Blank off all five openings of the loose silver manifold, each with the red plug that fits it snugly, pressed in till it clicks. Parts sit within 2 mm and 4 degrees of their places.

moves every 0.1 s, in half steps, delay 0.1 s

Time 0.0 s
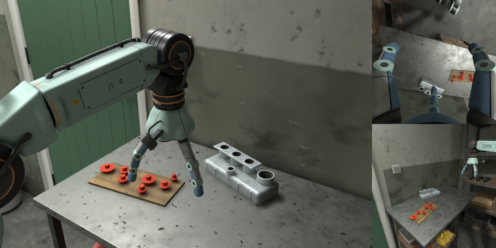C526 R489609417499600500437499578142t500418647i571541647m429541647e426569362

hold
R500496500
R500486500e500488500
R500474500e499472498
R500464500e499460498
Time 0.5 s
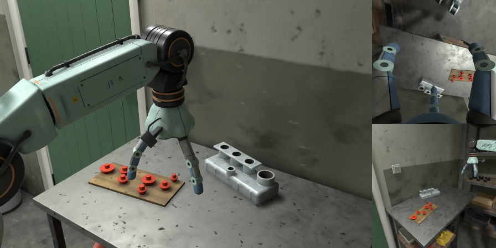C526 R489607417499600500437499578142t500418647i571541647m429541647e426569362

R500456500e500460500
R500446500e502462503
R500450500e502462503
R500458500e500460500
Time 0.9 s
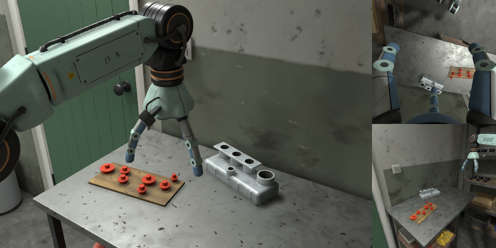C526 R489596417499600500437499578142t500418647i571541647m429541647e426560362

R501462502e500460500
R501458502e500458500
R501454502e500458500
R502452499e500456500
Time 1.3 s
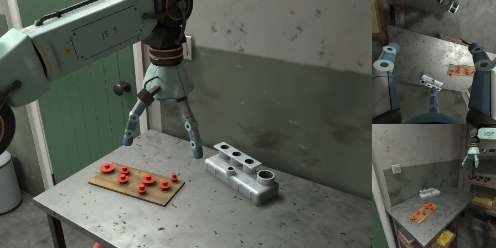C526 R489587417499600500437499578142t500418647i571541647m429541647e427551363

R502458499e499454498
R500458500e496452498
R501456502502500499500e496450498
R501460502e496450498
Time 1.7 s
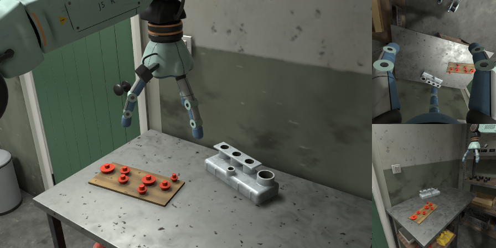C526 R489577417499600500437499578142t500418647i571541647m429541647e427541363

R500460500e496450498
R500462500e496448498
R500474500e495448496
R500486500498500501500e496460498
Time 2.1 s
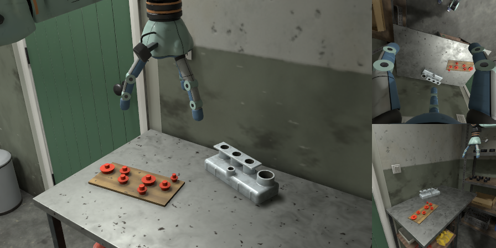C526 R489568417500600501437499578142t500418647i571541647m429541647e426530362

R500498500
hold
hold
hold
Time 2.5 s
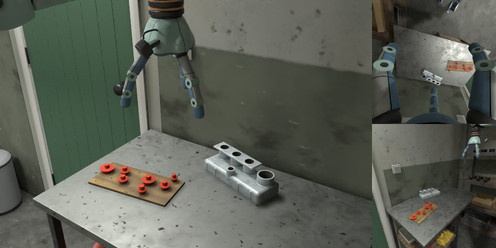C526 R489568417499600500437499578142t500418647i571541647m429541647e426525362

hold
hold
B503503502
B507507505
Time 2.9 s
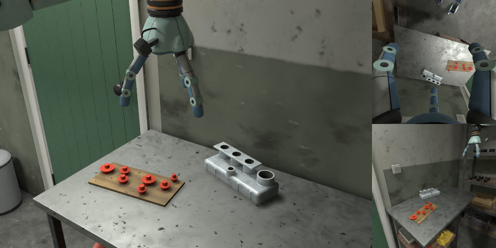C526 R489568417499600500437499578142t500418647i571541647m429541647e425525362

B511512508
B515517510
B518521513
B522525516
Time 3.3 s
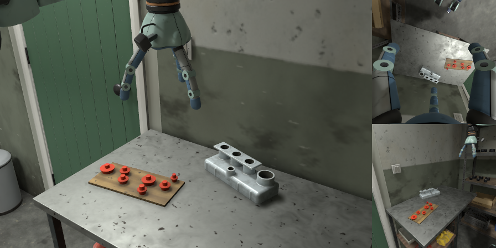C526 R488568427499600500435499576142t500418647i571541647m429541647e425525368

R498500501 B525529518
B527531519
B530534521
B532536523
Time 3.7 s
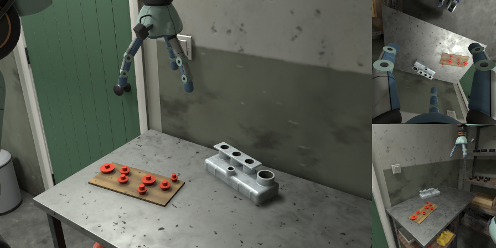C526 R483568448499600500431499573142t500418647i571541647m429541647e425525385

B532537523
B532538524
B532537523
B533537523
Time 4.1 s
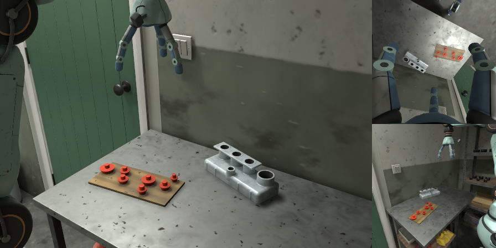C526 R476568475499600500426500567142t500418647i571541647m429541647e423525408

B531536522
B529534521
B527532520
B524528518
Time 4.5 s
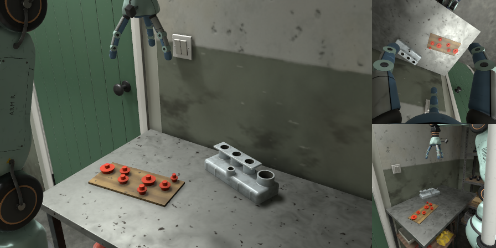C526 R468568500499600500422500562142t500418647i571541647m429541647e419525430

B522524516
B519520513
B515516510
B511512508
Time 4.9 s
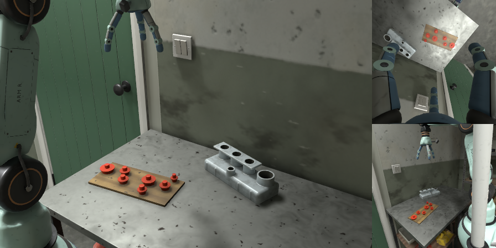C526 R462568517499600500419500559142t500418647i571541647m429541647e415525445

B506508505
hold
hold
hold
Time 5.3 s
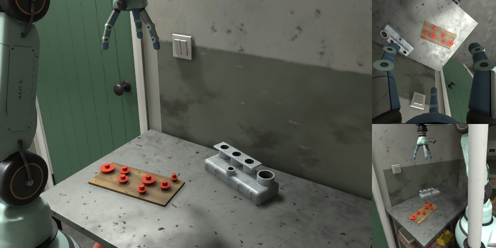C526 R460568521499600500418500558142t500418647i571541647m429541647e414525450

hold
hold
hold
R500500500
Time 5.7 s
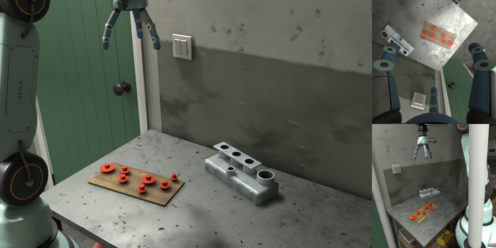C526 R460568520499600500418500558142t500418647i571541647m429541647e414525449

hold
hold
R492518507t500507500i494497500m506497500
R481540512t500512500i490494500m510494500
R472558519t500511500i490494500m510494500
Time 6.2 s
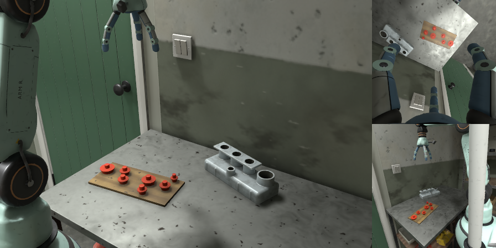C526 R459570521499600500418500558139t500423647i567539647m433539647e414525449

R465572523t500509499i491495499m509495499
R462582526t500506500i491495500m509495500
R460586527t500505500i490495500m510495500
R460588527t500505500i490494500m510494500
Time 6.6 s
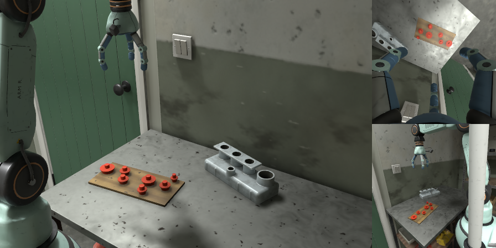C526 R451587526499600499418500558111t500435647i554532647m445531647e412525449

R460590527t500507500i490494500m510494500
R462592525t500508500i490494500m510494500
R463592524t500508500i490494500m510494500
R463594524t500508500i490494500m510494500
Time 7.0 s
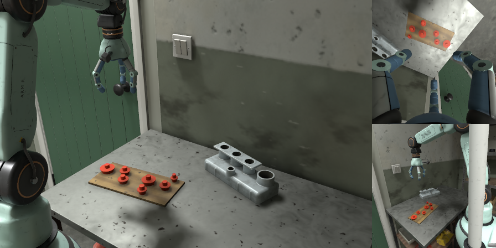C526 R442607532500600499418500558087t500443647i542524647m458524647e412526452

R465594523t500509500i490494500m510494500
R467592523t500509500i489494500m511494500
R469594522t500511500i489494500m511494500
R471598520t500512500i490494500m510494500
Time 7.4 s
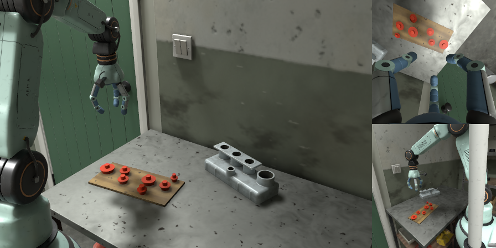C526 R435628537500600499419500558061t500454647i530517647m470517647e413528460

R472596519502500499500t500512500i495497500m505497500
R472598517t500513500i496498500m504498500
R474598517t500503499i498499499m502499499
R478598515t500508497i488493495m512493495
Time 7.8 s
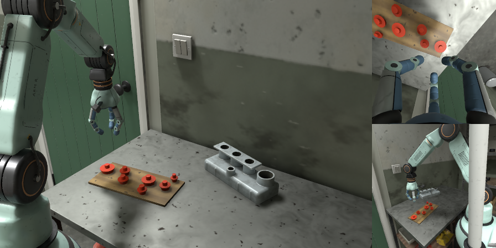C526 R429649541500600499419500558039t500470647i522513647m477513647e414533472

R479598515t500505500i500499500m501500500
R483588512t500509498i491494496m509494496
R486576509t500517493i481489489m519489489
R489552505t500499501i504503502m495503502
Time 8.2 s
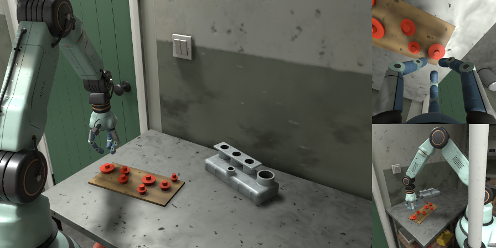C526 R425669544500600499419500558021t500478645i515508644m486508644e415542485

R495532504i511507505
R498514501m486508506
hold
R500500500
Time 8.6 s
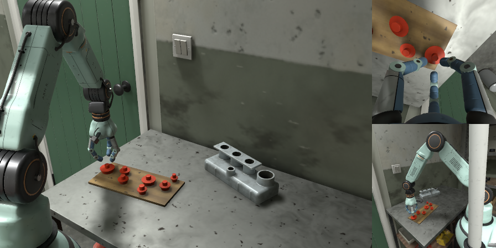C526 R423676544500600500419500558031t500475646i520512646m480512646e415546490

hold
R500502500t500505500i496498500m504498500
R498516494
R497532490t500505500i496497500m504498500
R498532492t500505500i496497500m504498500
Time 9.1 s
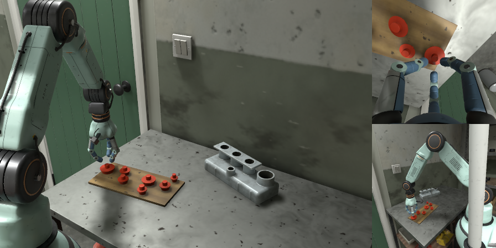C526 R423677544500600500419500558027t500479646i519511647m481511647e415546490

R499520498t500505500i496498500m504498500
R500510500t500505500i496498500m504498500
Rt500505500i496498500m504497500
Rt500505500i496497500m504497500
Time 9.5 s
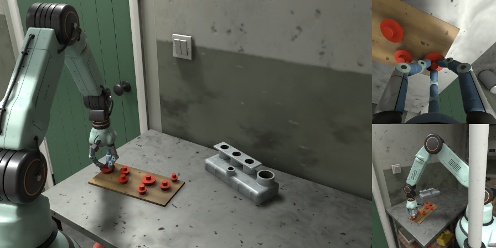C526 R423682543500600500419500558017t500485647i514508647m485509647e416549493

R500498500t500499500i500500499m504497500
R500486500t500503498i496498498m503498498
R500472500t500508496i491494495m508496495
R500450500t500510495i489493494m509495494
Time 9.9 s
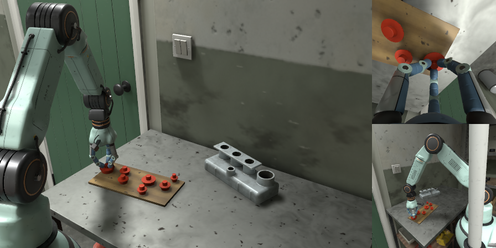C526 R423681543500600500419500558014t500485647i514508647m488507647e415548492

R499440498t500508496i490494495
R499458498
hold
hold
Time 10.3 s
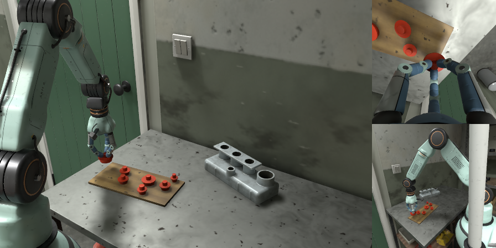C526 R423671543500600500419500558012t500487646i513508646m488507646e414543486

hold
R518490497
R541480489
R562476485
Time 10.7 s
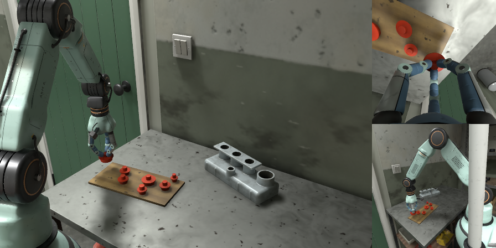C526 R424670543500600500419500558012t500487646i513508646m488507646e415542485

R578474480
R588472479
R595474477
R597478476499500498500
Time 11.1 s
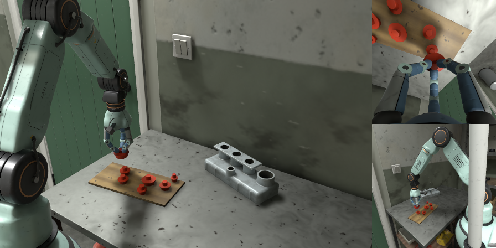C526 R441664539500600500419500558012t500487646i513508646m488507646e421540480

R601480475
R599482475t500509496i489492494m510494495
R601484475t500510496i488491493m511493494
R601488475t500507497i490493495m509495496
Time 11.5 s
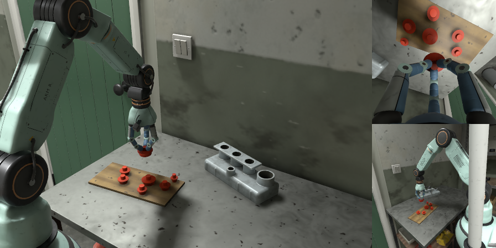C526 R462660533500600500419500558011t500487646i513508646m488507646e429540476

R601490475t500509496i489493494m510494495
R601492475t500508496i491494495m509495495
R599492475
R601494475i490493494
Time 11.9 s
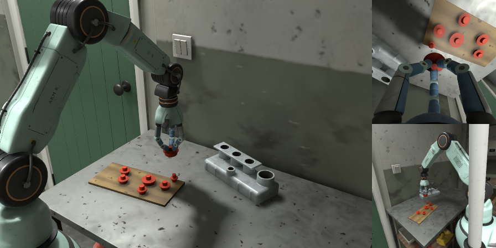C526 R484657528499600500419499558011t500487647i513507647m488507646e438543474

R600496473
R599496475
R599498475
R601500475
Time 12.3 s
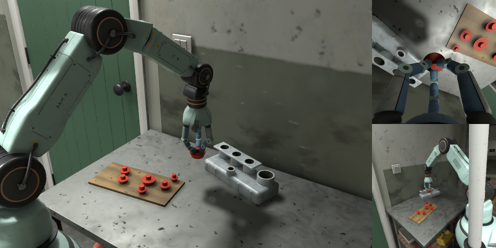C526 R506656523500600500419499558011t500487646i513507646m488507646e449550473

R601500475t500510495i488492493m511493493
R599502475t500509496i489493494m510494494
R599504475499500496500t500510495i488492493m511494494
R601506475t500509496i489493494m510494495
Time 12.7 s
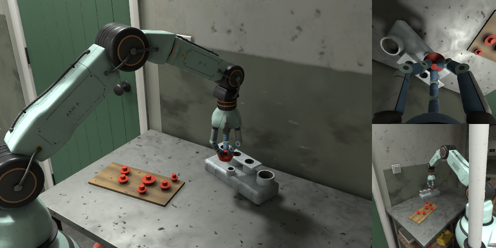C526 R528656517499600500419499558011t500487646i513507646m488507646e462560472

R599508475t500510495i488492493m511494494
R590508478t500511495i487491492m512493493
R576508482
R553506488
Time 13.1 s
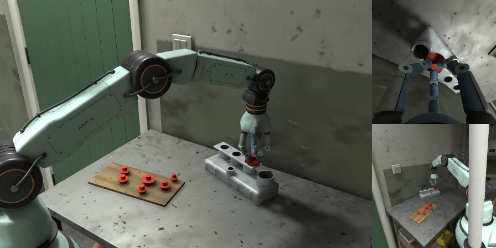C526 R550658512500600500418500558011t500487646i512507646m488507646e474578471

R533504492
R516502497t500509495i489492493m510494494
Rt500507496i491493495m508495495
hold
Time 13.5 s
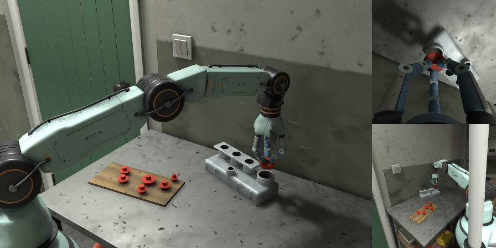C526 R558659510501600500418501558011t500487646i512507646m488507646e480590470

hold
R498518501t500510496i489493494m510494495
R496534501t500512495i486491492m513493493
R496536501t500513494i485491491m514492492
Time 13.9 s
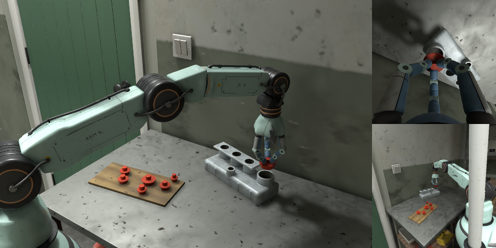C526 R558660510501600500418501558011t500487646i513507646m488507646e480590470

R499528503i485490491
R500524500
R500524500
R500524500
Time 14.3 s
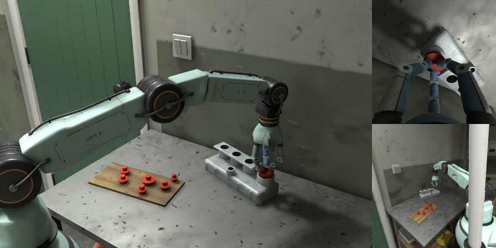C526 R557667510501600500418501558011t500487646i512507646m488507646e480591471

R500526500
R500526500
R500532500t500513493i484489490m516491491
R500532500501500502500t500515492i481489488m518490489
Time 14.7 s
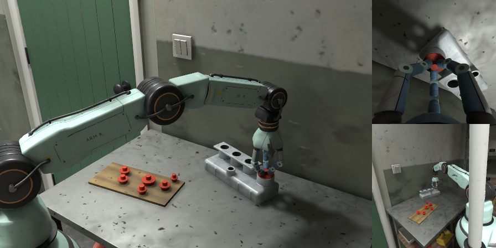C526 R557670510502600500418501558010t500488646i512507646m488507646e480592471

Rt500516491i479488487m520489487
R498516501
R498502501
R498494501
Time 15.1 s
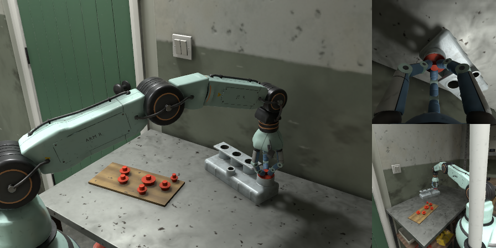C526 R557671510502600501418501558010t500488646i512507645m489506645e480592471

R498488501
R500488500
R501488502
hold
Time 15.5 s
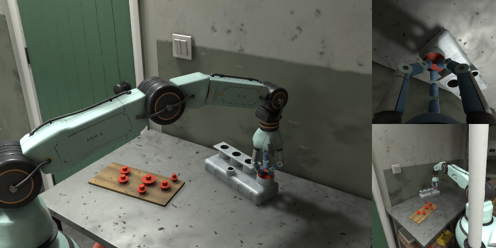C526 R557670510501600500418500558010t500487646i512507646m489507646e480592471

hold
R497492499t500513494i484490490m515491491
R497494499t500504498i494497497m505497497
Rt500499500i501501500m499501500
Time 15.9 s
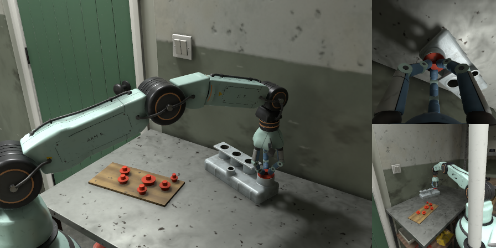C526 R557670510501600500418500558011t500487646i512507646m488506646e480592471

Rt500497500i503502500m498502500
R500490500t500496499i504502499m496502499
R497484499t500490500i508505500m491505500
R487474500i507504500m493504500
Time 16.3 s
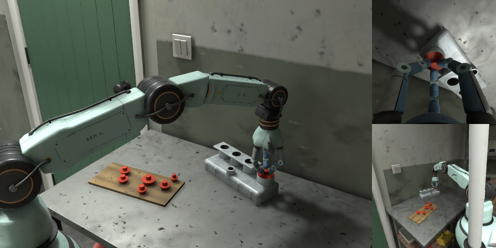C526 R557668510501600501418501558017t500484646i515509646m486508646e480591471

R473464500
R445472505m498501501
R416484507
R399494506
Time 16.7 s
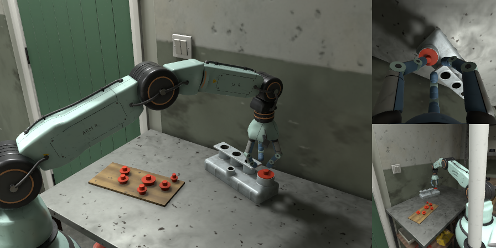C526 R551662511501600501418500558033t500475647i521513646m479512646e475579471

R393500506
R393506506
R393510506
R393512506
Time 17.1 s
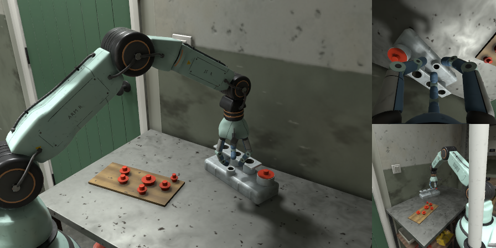C526 R528662512502600501419501558034t500475647i522513646m478512647e462559471

R395514506
R395518506
R395522507499500503500
R399526506
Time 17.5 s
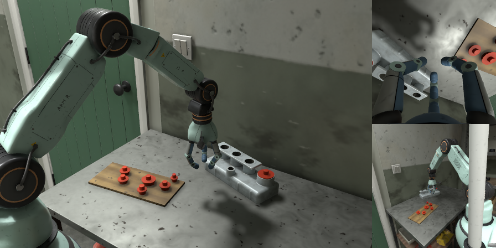C526 R505665513502600501419501558034t500475647i522513646m478512647e450548471

R402528508
R412530507
R426530504
R451526503501500504500
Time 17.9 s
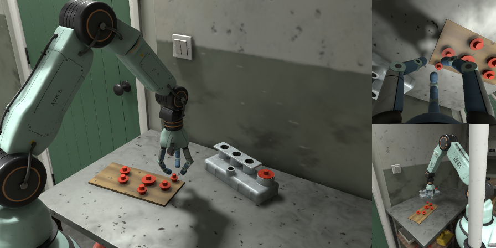C526 R484671515501600500419501558034t500475647i522513646m478512647e442544473

R469518501
R487510500
hold
R500500500
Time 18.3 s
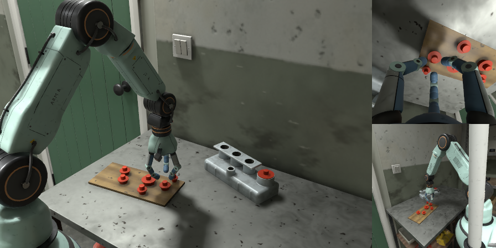C526 R476675515500600500419500558034t500475647i522513646m478512647e440544475

hold
R500504500t500506500i496498500m505497500
R500520500
R499534503t500506500m505497500
R499532503t500506499i496497500m505497499
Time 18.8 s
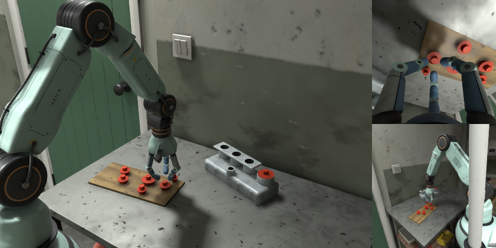C526 R476677515500600500419500558027t500479647i519511646m482510647e441545475

R498522501t500506500m505497500
R500510500t500505500i496497500m505497500
Rt500504500i496498500m505498500
Rt500500499i496498500m501500500
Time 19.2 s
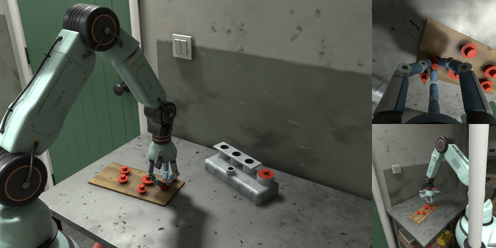C526 R476682515500600500419500558015t500486647i515509647m487507647e443548478

R500498500t500503498i496498498m505497497
R500488500t500507497i491495495m510494494
R500472500t500508497m511494494
R500450500i491495495
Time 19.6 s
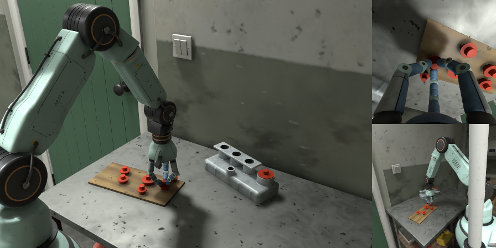C526 R476681515500600500419500558012t500487646i514508647m488507647e442547477

R499440498
R500460500
R500484500
hold
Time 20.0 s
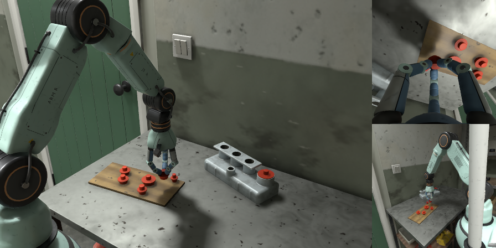C526 R476671515500600501419500558012t500487646i514508646m488507647e438542473

hold
R518488503
R539474505
R561464506
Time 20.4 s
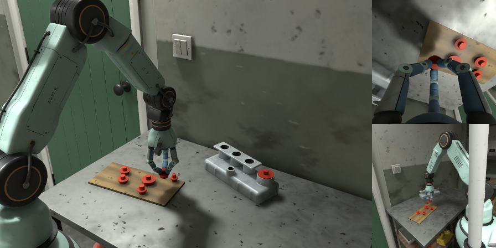C526 R477669515500600500419500558012t500487646i514508646m488507647e438542472

R576460510
R590460512
R597464514m509493495
R603468514
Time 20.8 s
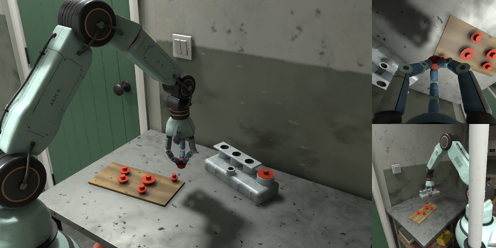C526 R493661517499600500419499558012t500487646i514508646m488507647e443544471

R605474513499500498500
R605480513t500509496i489494494m511493494
R605484515t500510495i488493493m513492492
R605490515i487493493
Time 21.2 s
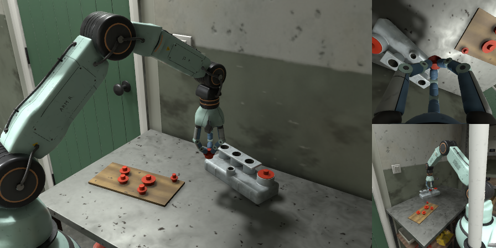C526 R516655521499600500419500558012t500487646i514508646m488506647e454553473

R605496513
R594502513
R581504512
R557506509
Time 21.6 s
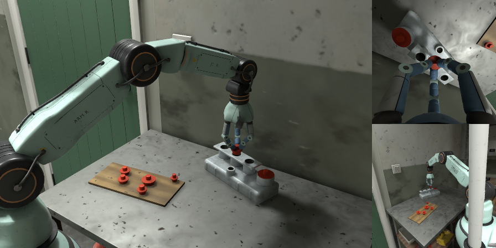C526 R538654523499600500418499558011t500488646i513508646m488506646e468572476

R535506506
R516502503t500508496i490494494m511493494
Rt500507497i492495495m509494495
hold
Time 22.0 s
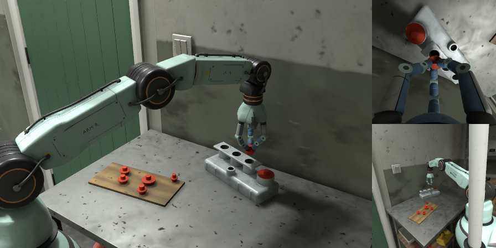C526 R546655525500600500418500558011t500488646i514508646m488506646e474585477

hold
R501520502499500498500t500510495i487493493m513492492
R499540503501500496500t500511494i486492492m514491491
R498540501502500493500
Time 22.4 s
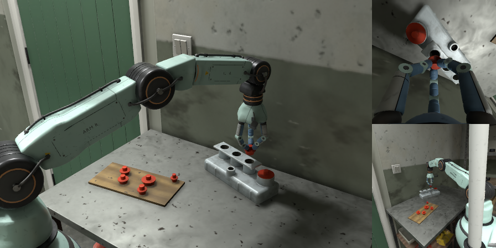C526 R546657525500600500418500558012t500487646i514508646m488506646e474585478

R498528501502500493500t500512494i485491492m515491491
R500522500t500511494i486492492
R500524500
R502526499
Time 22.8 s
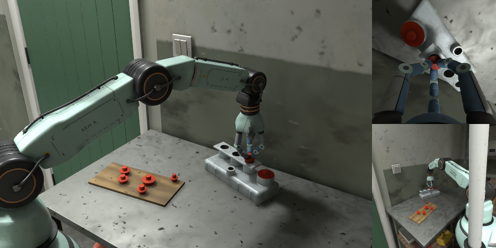C526 R546664525504600501419503558011t500488646i514507646m489506646e473582478

R500526500
R498526501
R500536500t500513493i484491491m516490490
R500536500t500515492i482491490m519490488
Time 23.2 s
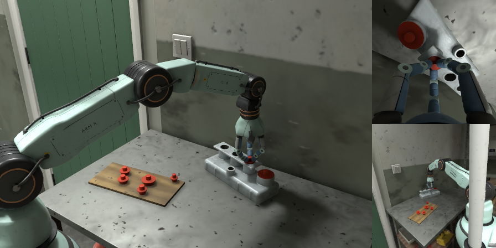C526 R546667525505600502419503558010t500487646i513507645m489506646e473583478

Rt500516492i481490489m521489487
R500518500
R500504500
R501496502
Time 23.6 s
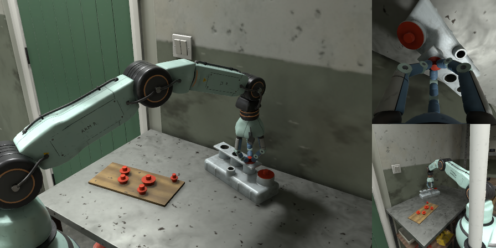C526 R546667525505600502419503558010t500488645i513507644m489506645e473584478

R500492500
R498492501
Rt500515493i482490490m519489488
Rt500516491i480489488m521488486
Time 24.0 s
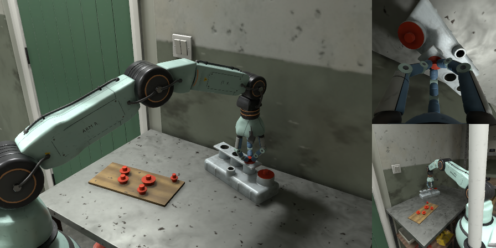C526 R546667525504600501419503558011t500487646i513507645m489506646e473583478

hold
Rt500513493i484491491m516491490
R500496500t500504498i495497497m506497497
R500498500t500499500i501501500m499501500
Rt500497500i502502500m497502500
Rt500495500i504502500m496502500
R498492501t500489500i509506500m490506500
R496484499t500491500i507504500m492505500
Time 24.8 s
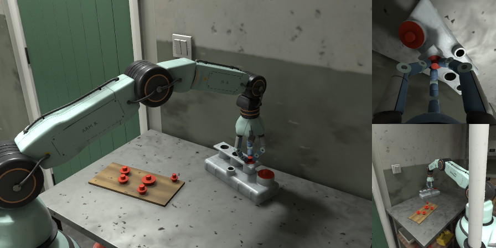C526 R546666525504600501419503558018t500484646i516509646m486507646e473583478

R485474500i503502500
R471468503
R442474508
R416490512
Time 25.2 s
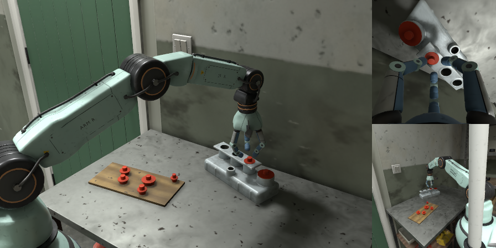C526 R543661525504600501419503558034t500475646i522512646m479512646e470577478

R399500513
R393504514499500503500i500500501
R392506515
R391508513
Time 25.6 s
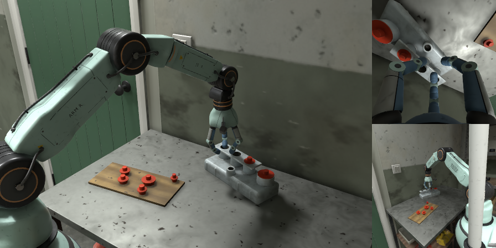C526 R523660528504600501419503558034t500475646i522512646m478512646e458561478

R391510513499500504500
R392512515
R395514514
R395514514
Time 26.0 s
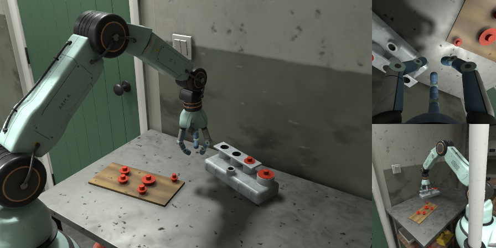C526 R499662531503600501419502558034t500475646i522512647m478512646e447551478

R393516514
R393518514499500504500
R393518514
R395520514
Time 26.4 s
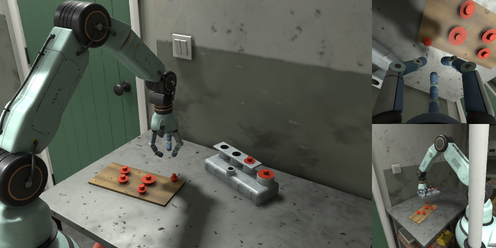C526 R475666534502600500419502558034t500475646i522512647m478512646e436546480

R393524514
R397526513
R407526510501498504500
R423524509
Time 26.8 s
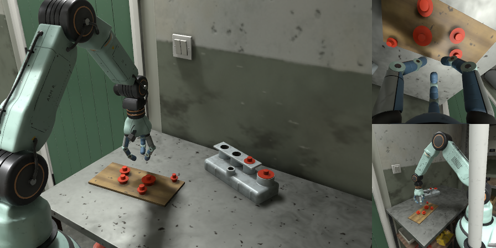C526 R452671537502600500419502558034t500475646i522512647m478512646e427544483

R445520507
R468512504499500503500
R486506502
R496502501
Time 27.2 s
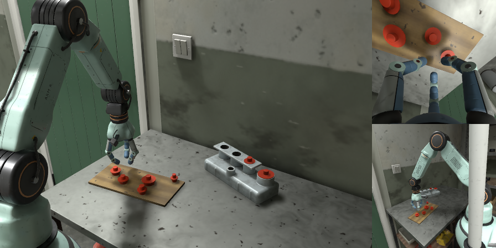C526 R440675538500600500418500558034t500475646i522512647m478512646e422545486

hold
hold
R484496503
R466494504
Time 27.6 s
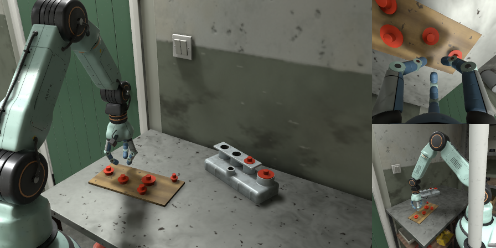C526 R439675538500600500418500558034t500475646i522512647m478512646e422545486

R450498507
R444502509
R456504507
R472504505
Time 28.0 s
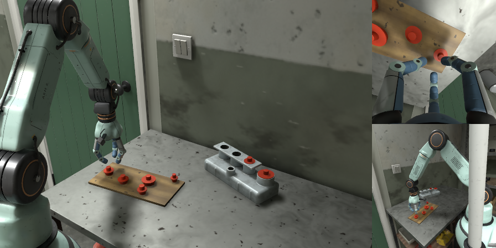C526 R428675540500600500418500558034t500475646i522512647m478512646e418544487

R487502500
hold
R500500500
hold
R500504500t500505500i495497500m504498500
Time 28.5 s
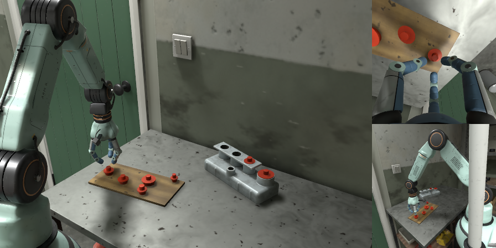C526 R426675540500600500418500558034t500475646i522512647m478512646e416544487

R498520494
R496536489t500505500i495497499m504498500
R496534493t500505500i494497499m504498500
R497522499t500505500m504498500
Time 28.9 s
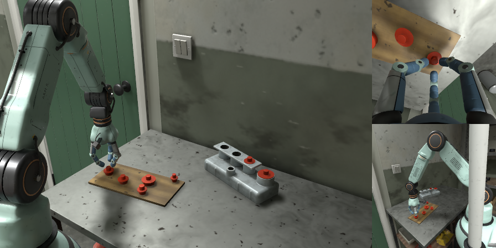C526 R425679539500600500418500558025t500480646i518510647m482510647e416546489

R500510500t500505500i496498500m504498500
Rt500505500i496498500m504497500
Rt500501500i496498500m504497500
R500498500t500499500i501500500m505497500
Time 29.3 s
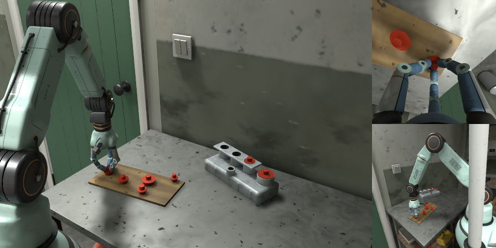C526 R425682538500600500418500558014t500485647i513508647m486508647e417547491

R500488500t500504498i496497498m504498498
R500472500t500509496i491495495m508496495
R500450500t500510496i489494494m508495494
R500440500m508495495
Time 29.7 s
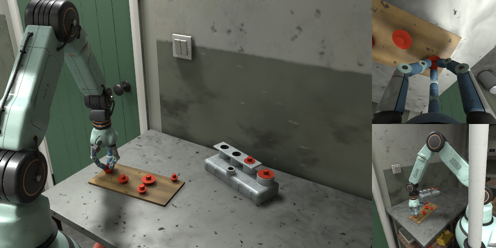C526 R425679539500600500418500558012t500486646i513507647m488507647e416545489

R500458500
Rt500507497
hold
hold
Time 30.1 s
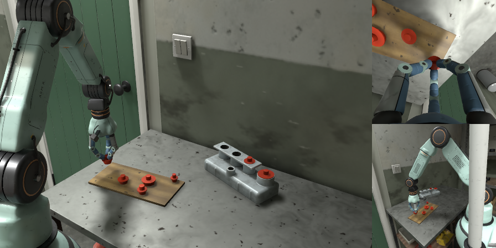C526 R425671538500600500418500558012t500487646i512507646m488507646e415541484

R521490500
R544478499
R568472498
R585468498
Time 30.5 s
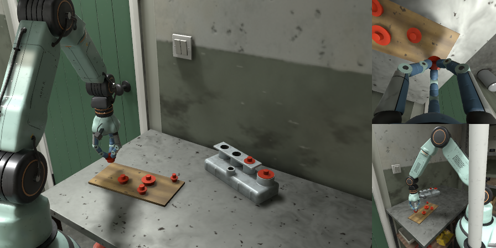C526 R429668539500600500418500557012t500487646i512507646m488507646e417541482

R598468499
R604470497
R608474498
R608478498
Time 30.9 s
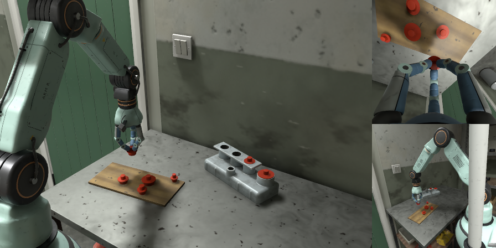C526 R450661538499600500418499558012t500487646i512507646m488507646e425540479

R608480498t500509495i489492493m510494494
R610482497t500508496i490493494m509494495
R608486498499502498500
R611486499t500507497i491494495m508495496
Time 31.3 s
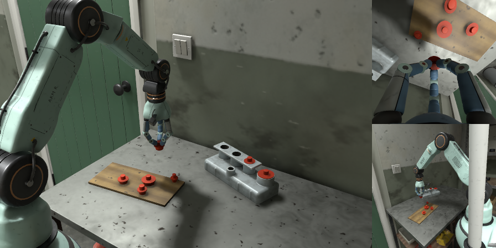C526 R474657538499600500418499557011t500487646i512507646m488507646e435544479

R611488499t500508496i489493494m509494495
R610492497
R610494497i490493494m509495495
R613496498t500509496i489492494m510494494
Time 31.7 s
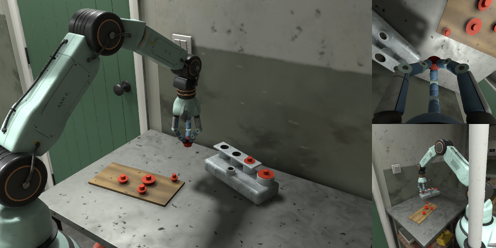C526 R498654538499600500419499558011t500487646i512507646m488507646e446552480

R613498498t500510495i488492492m512493493
R608502498t500511495i487491492
R598506499
R584508499
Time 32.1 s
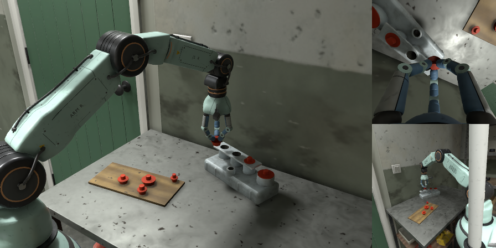C526 R522654537499600500419499558011t500487646i512507646m488507646e460567482

R559506501
R535504499
R517502501t500509496i489493494m510494495
Rt500507497i491494495m508495496
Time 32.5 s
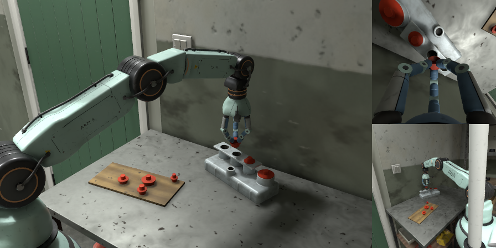C526 R536655537499600500418499558011t500487646i512507646m488507646e469583483

hold
hold
hold
R500518500t500509496i489493494m510494495
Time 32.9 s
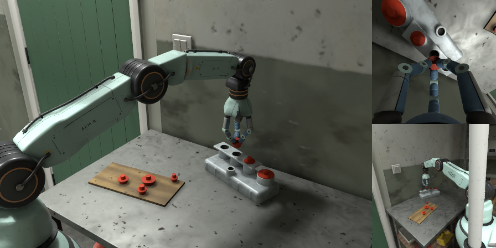C526 R537655537500600500418500558011t500486647i512507646m488507646e469584484

R500536500t500512494i486491492m513492492
R500538500i486491491
R501530502
R500524500m513492492
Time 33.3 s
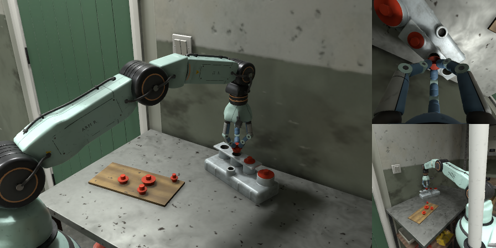C526 R537661537500600500418500558011t500487646i512507646m488507646e469585484

R500522500
R500524500
R500526500
R500526500
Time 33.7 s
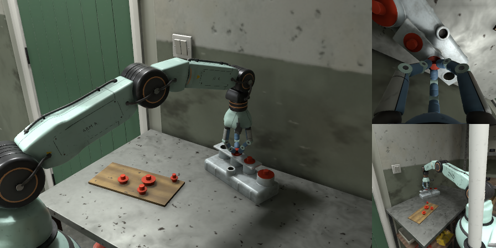C526 R537667537500600500419500558011t500487646i512507646m488507646e470587484

R500534500t501513493i484489490m515491491
R500534500t500515492i482489489m518490489
Rt500516492i480488488m520489488
R500518500
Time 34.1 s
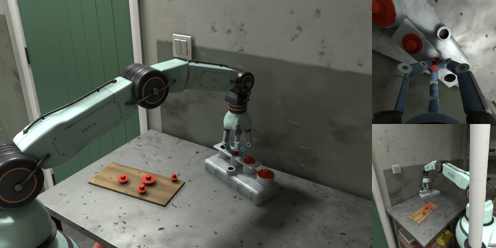C526 R537668537501600501419500558010t500487645i511507645m489507645e470587484

R498504501
R501496502
R500490500
R500490500
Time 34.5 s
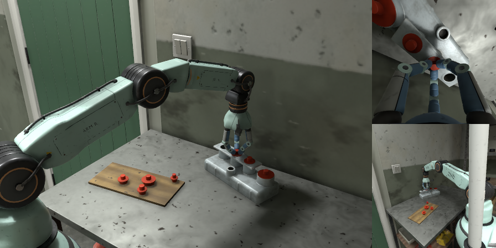C526 R537667537500600500419500558010t500487646i512507646m488507646e470587484

Rt500515492i481489488m518489488
Rt500517491i479488486m520488486
hold
Rt500513493i484491490m515491490
R498496501t500504498i494497497m505497497
R498498501t500499500i501500500m499500500
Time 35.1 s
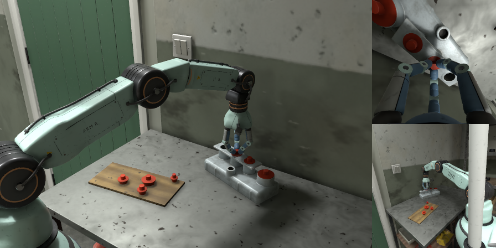C526 R537667537500600500419500558011t500487646i512507646m488507646e470587484

Rt500497500i503501500m497502500
R500498500t500495500i504502500m496502500
R500492500t500489500i509505500m491505500
R497484499t500491500i507504500m493504500
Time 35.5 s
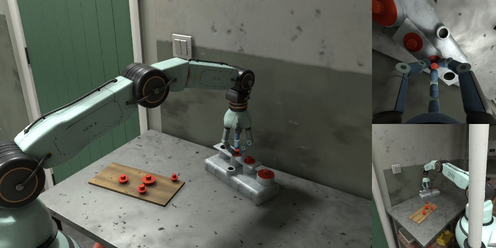C526 R537666537500600500418500558020t500482647i515509646m485509646e470587484

R487472498t500495500
R469468495
R439476492
R411490490
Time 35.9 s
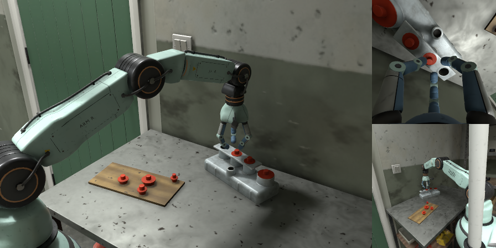C526 R532660537500600500419500558033t500475647i521512646m479512646e467580483

R395500487
R391506488
R389510486
R389512486
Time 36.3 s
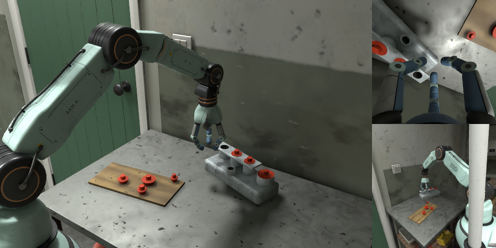C526 R510660534500600500419500558034t500475647i522512646m479512646e455560481

R389514486
R389516486
R391516486
R391518486
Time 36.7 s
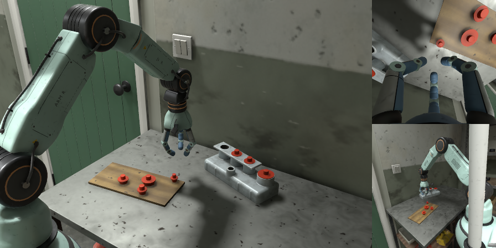C526 R485663531501600500419500558034t500475647i522512646m479512646e442548478

R391520488
R391522488
R391524488
R396526489
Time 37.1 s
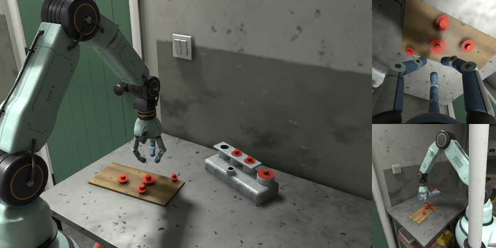C526 R461668528501600500419501558034t500475647i522512646m479512646e432542477

R408528489
R422528491
R444520494501498502500
R465514496
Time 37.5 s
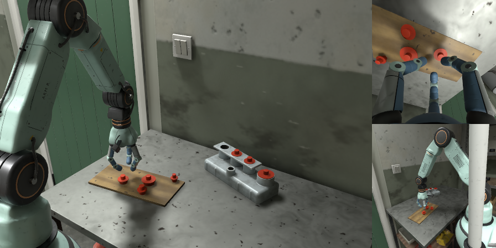C526 R442674525501600500419501558034t500475647i522512646m479512646e424540479

R485508498
hold
hold
hold
R502518499t500505500i496498500m504498500
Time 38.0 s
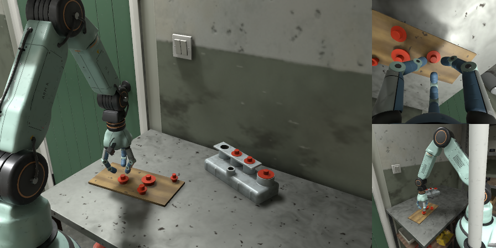C526 R439675525500600500418500558034t500475647i522512646m479512646e423540480

R501536497
R501536497t500505500i496498500
R502522499t500505500i496498500m504498500
R500510500t500505500i496498500m504498500
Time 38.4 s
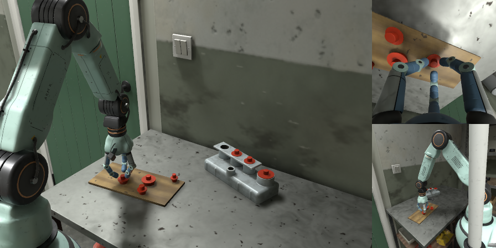C526 R440681525500600500418500558025t500480647i518510647m482511646e424543483

Rt500505500i496498500m504498500
Rt500505500i496498500m504498500
R500498500t500505500i496497500m504498500
R500488500t500501500i498499500m502499500
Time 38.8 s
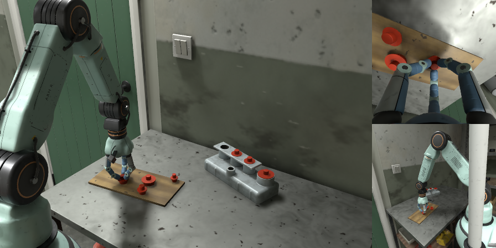C526 R440682525500600500418500558015t500486647i514508647m486508646e425544484

R500472500t500504497i495497497m505497497
R500450500t500508495i489494493m510494494
R500440500t500512494i486492491m513492492
R500460500t500511495
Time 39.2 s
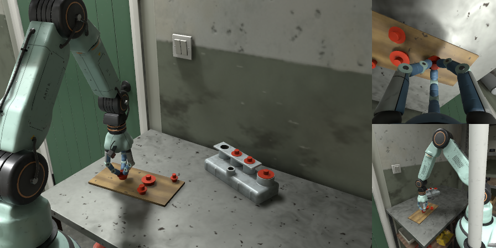C526 R440676525500600500418500558012t500487646i512507646m487508646e423540480

R500486500i488492493
Rt500510495
hold
R504498499
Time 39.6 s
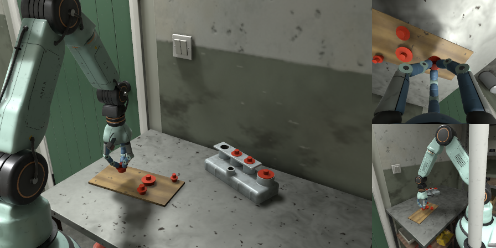C526 R440671525500600500418500558011t500487646i512507646m487507646e422538476

R518488503
R537478510
R555472516
R573468519
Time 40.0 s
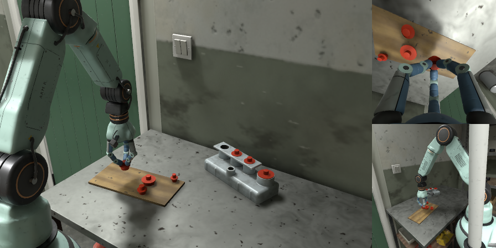C526 R444668526500600500418500557011t500487646i512507646m487507646e423538476

R587466523
R594468525
R596472527
R596476527
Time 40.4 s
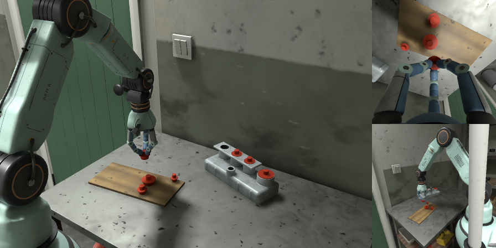C526 R462661531499600500418499558011t500487646i512507646m487507646e429540475

R596480527
R596482527
R598484526
R596488527i489491494m513494493
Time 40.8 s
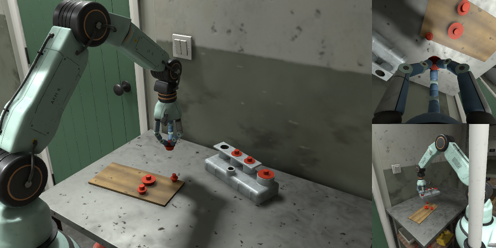C526 R483656537499600500418499557011t500487646i512507646m487507646e439546479

R598492526499502498500
R598494526
R599498528
R599500528
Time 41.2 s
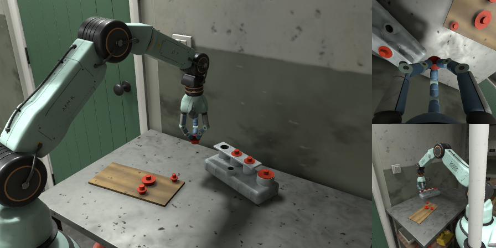C526 R504654543499600499419500558011t500487646i512507646m488508646e450559484

R587504525
R574506521
R553506515
R533504511
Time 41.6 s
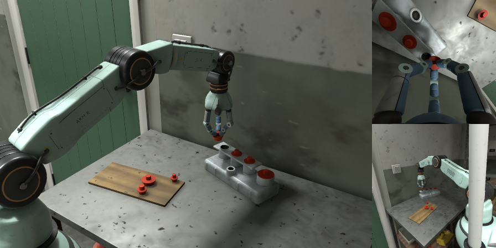C526 R523655548499600499419500558011t500487646i512507646m488508646e462579489

R514502506
hold
hold
R500518500t500512494i486490491m515492491
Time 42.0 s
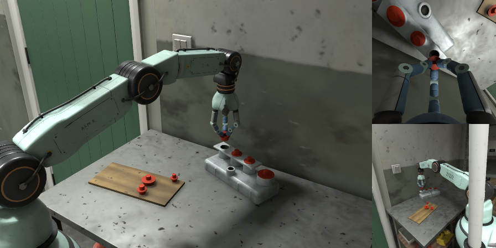C526 R528655549499600500418500558011t500487646i512507646m488508646e465587490

R501538502t500515491i481488487m519489487
R501540502t500516491m520489487
R500530500i481488487
R500524500
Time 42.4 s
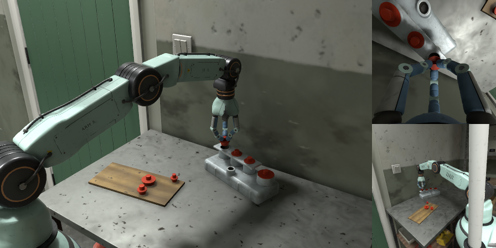C526 R528662549500600500419500558010t500488646i512507646m488507645e465588490

R500522500
R500524500
R500526500
R501528502
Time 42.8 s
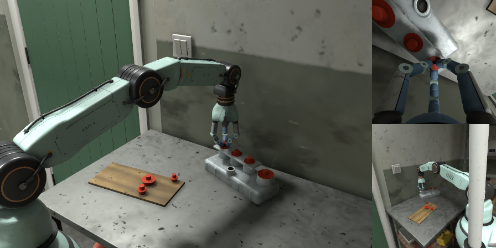C526 R528667549500600500419500558010t500488646i512507646m488507645e465590491

R501534502
R501536502
R501532502
R499520503
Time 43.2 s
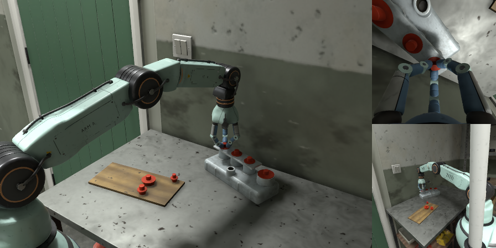C526 R528668549501600501419500558010t500488645i512507645m489507644e466590491

R499506503
R501498502
R501492502
R501492502
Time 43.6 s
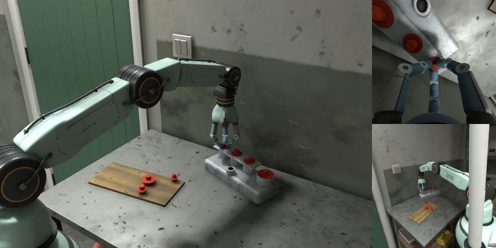C526 R528667549500600500419500558010t500488646i512507645m489507645e466590491

hold
Ri480489487m519489488
hold
Rt500513494i484491491m514491491
R498496501t500504498i495497497m505497497
R498498501t500499500i501500500m499501500
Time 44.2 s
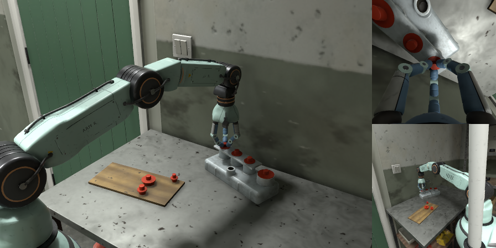C526 R528667549500600500419500558011t500487646i512507646m488507645e466590491

R498500501t500497500i503502500m498502500
R500500500t500496500i504502500m496503500
R500494500t500491499i507504500m493504500
R499486498t500493500i505503501m494503501
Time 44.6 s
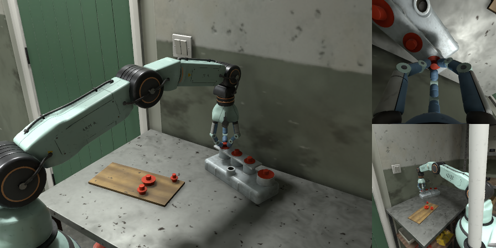C526 R528666550500600500419500558017t500484647i515508646m486509646e465590491

R492474494
R480468489i501501500
R457480478500498500500
R434496464
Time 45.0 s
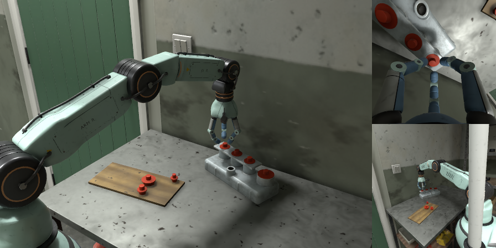C526 R526661548500600500419500558030t500477647i520511647m480512646e464584489

R420508458500498500500
R417516455
R419524454498496501500
R417528457
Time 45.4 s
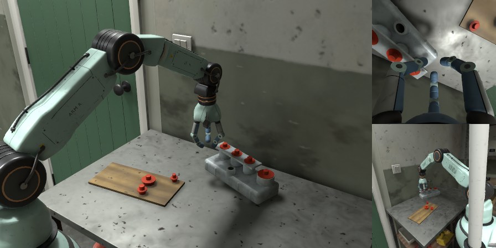C526 R510662540501600501418500557030t500477647i520511646m480512646e454563484

R420530458499496503500
R422534457
R432536463501498502500
R442534470500496500500
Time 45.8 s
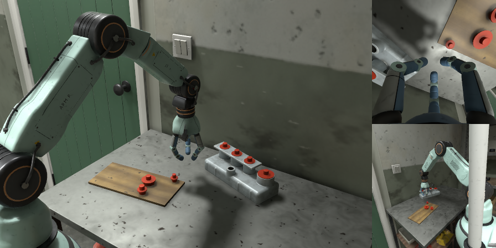C526 R493669530500600500416500555030t500477647i520511646m480512646e446552480

R462526480
R477518488
R490510495
hold
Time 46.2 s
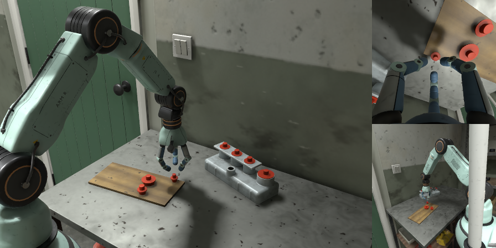C526 R484675525501600500415500553030t500477647i520511646m480512646e443550479

R500500500
hold
R500502500t500505500i496498500m504498500
R501520502
R499536503t500505500i496498500m504497500
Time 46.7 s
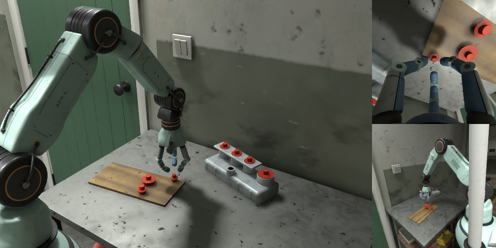C526 R483675525500600500415500553029t500478647i520511646m481511647e443550480

R499534503t500505500i496498500m504497500
R500522500t500505500i496498500m504497500
R500510500t500505500i496498500m504498500
Rt500505500i496498500m505498500
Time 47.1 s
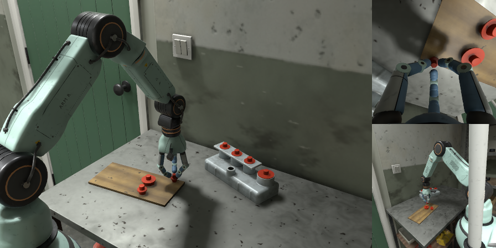C526 R483682526500600500415500553016t500485647i515508646m486508647e445553482

R500500500t500505500i496498500m505498500
R500498500t500501500i499500500m501499500
R500488500t500504497i494497496m505496496
R500472500t500508495i489493493m511493493
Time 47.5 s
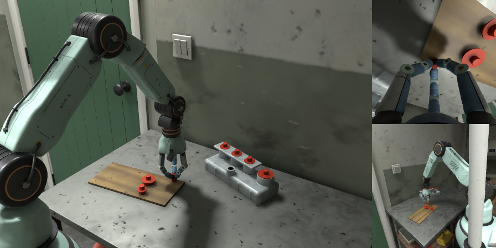C526 R483682526500600500415500553010t500488647i513508647m489507648e445554482

R500450500t500511494i486492492m514492491
R499440498i487492493m513493492
R500458500
R500486500
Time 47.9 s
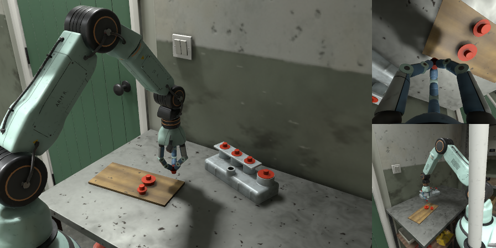C526 R483672526501600500415500553008t500489646i511507646m490505646e442548479

hold
hold
R518488498
R539474496500498500500
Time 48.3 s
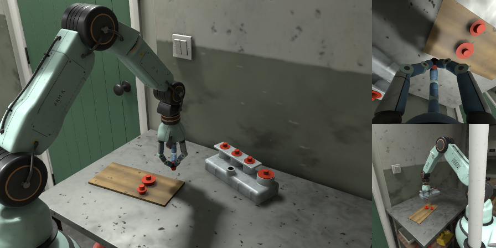C526 R483671526500600500415500553008t500489646i511507646m490505646e442548478

R560466496
R576466495498496501500
R591470495
R599476494500498500500
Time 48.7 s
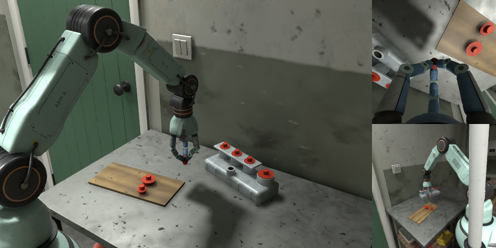C526 R495664525500600500414500552008t500489646i511507646m490505646e446549476

R603482493500498500500
R601488494499496498500
R594496494
R580504494502498499500i487492492m513494493
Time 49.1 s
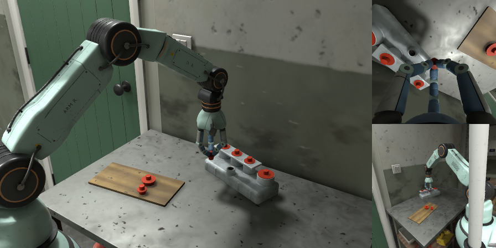C526 R517660524499600499413500550008t500489646i511507646m490505646e456557476

R555508495502498499500
R533508498499498498500
R515504500
hold
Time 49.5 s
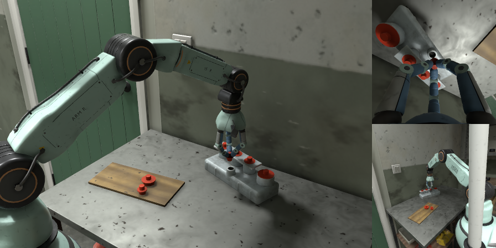C526 R530661523500600500412500548008t500489646i511506646m490506646e464566476

R500500500
hold
R500504500t500512494i485491491m515493491
R501520502t500515492i481489487m519491488
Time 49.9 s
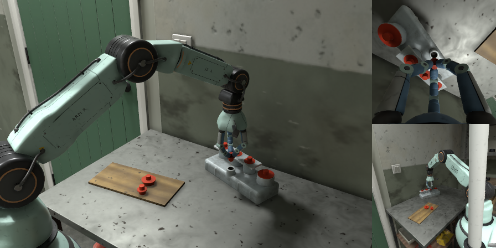C526 R531661523500600500412500548008t500489646i511506646m490506646e464567476

R501536502t500515491i480488486m520490487
R501538502
R501530502
R500526500
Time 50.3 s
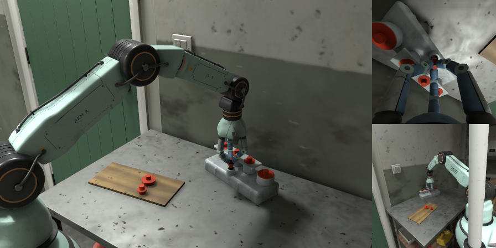C526 R531668523500600500412500548007t500490645i511506646m490506646e466569477

R500524500
R500524500
R500526500
R498528501
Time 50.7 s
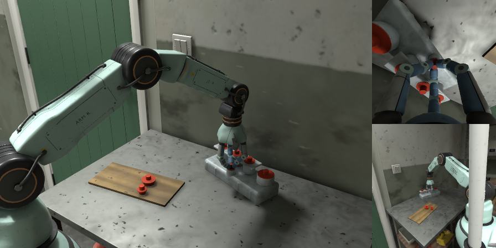C526 R531672523500600500412500548007t500490645i511506645m490505645e467572478

R498536501
R499536503t500515492i480490488m519490488
R499534503
R499522503
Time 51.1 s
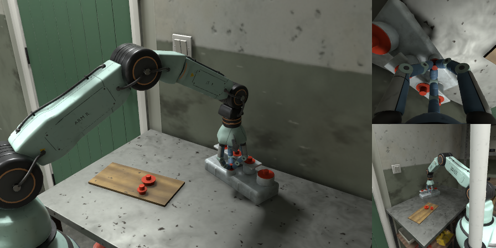C526 R531673523501600500412501548006t500490645i512506644m491505645e467572478

R499508503
R499500503
R498494501
R498494501
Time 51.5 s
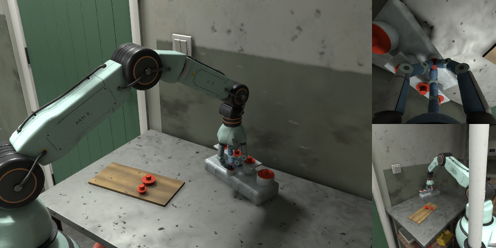C526 R531672523500600499412500548007t500489646i512506645m491505645e467572478

R499494503
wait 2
R498498501t500509496i489494494m510495494
R498502501t500499500i499500500m501500500
Rt500498500i502501500m498501500
R500500500t500496500i503502500m497502500
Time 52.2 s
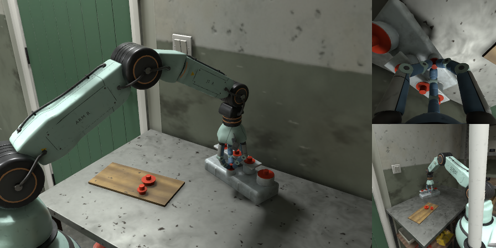C526 R531672523500600500412500548010t500487647i513506646m489505646e467572478

R500494500t500490500i509506500m491506500
R500484500t500482499i515510500m485510500
R500466500t500486500i511507501m487508501
R497448499t500493500
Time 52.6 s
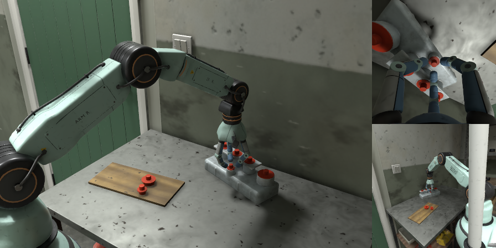C526 R531670523500600500412500548036t500473646i523513646m479512646e466571478

R489428493
R481422485i500501500m499501500
R475426481
R470436478
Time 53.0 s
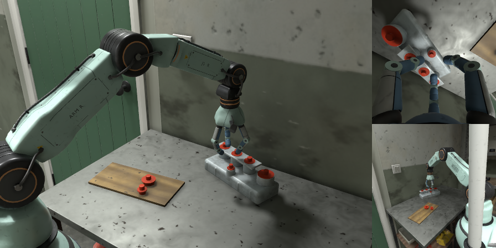C526 R528654521501600500412501548045t500469646i526515647m474515647e462562475

R473460481
R481482485
R489494493
hold
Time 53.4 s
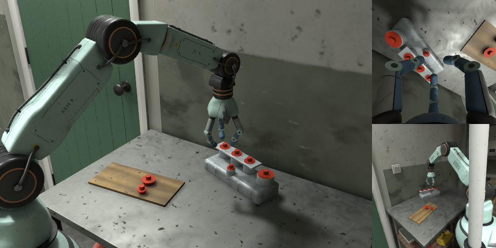C526 R523647517500600500412500548045t500469646i526515647m474515646e456553471

hold
hold
hold
hold
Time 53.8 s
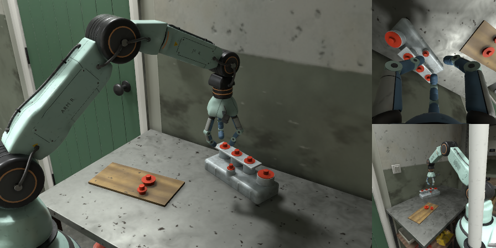C526 R523646517500600500412500548045t500469646i526515647m474515646e456553471

hold
hold
hold
hold
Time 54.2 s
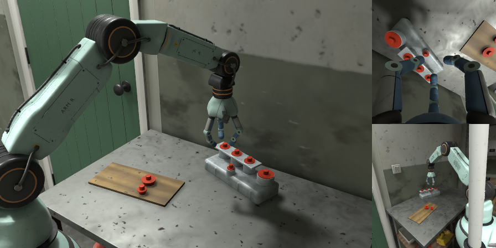C526 R523646517500600500412500548045t500469646i526515647m474515646e456553471

done
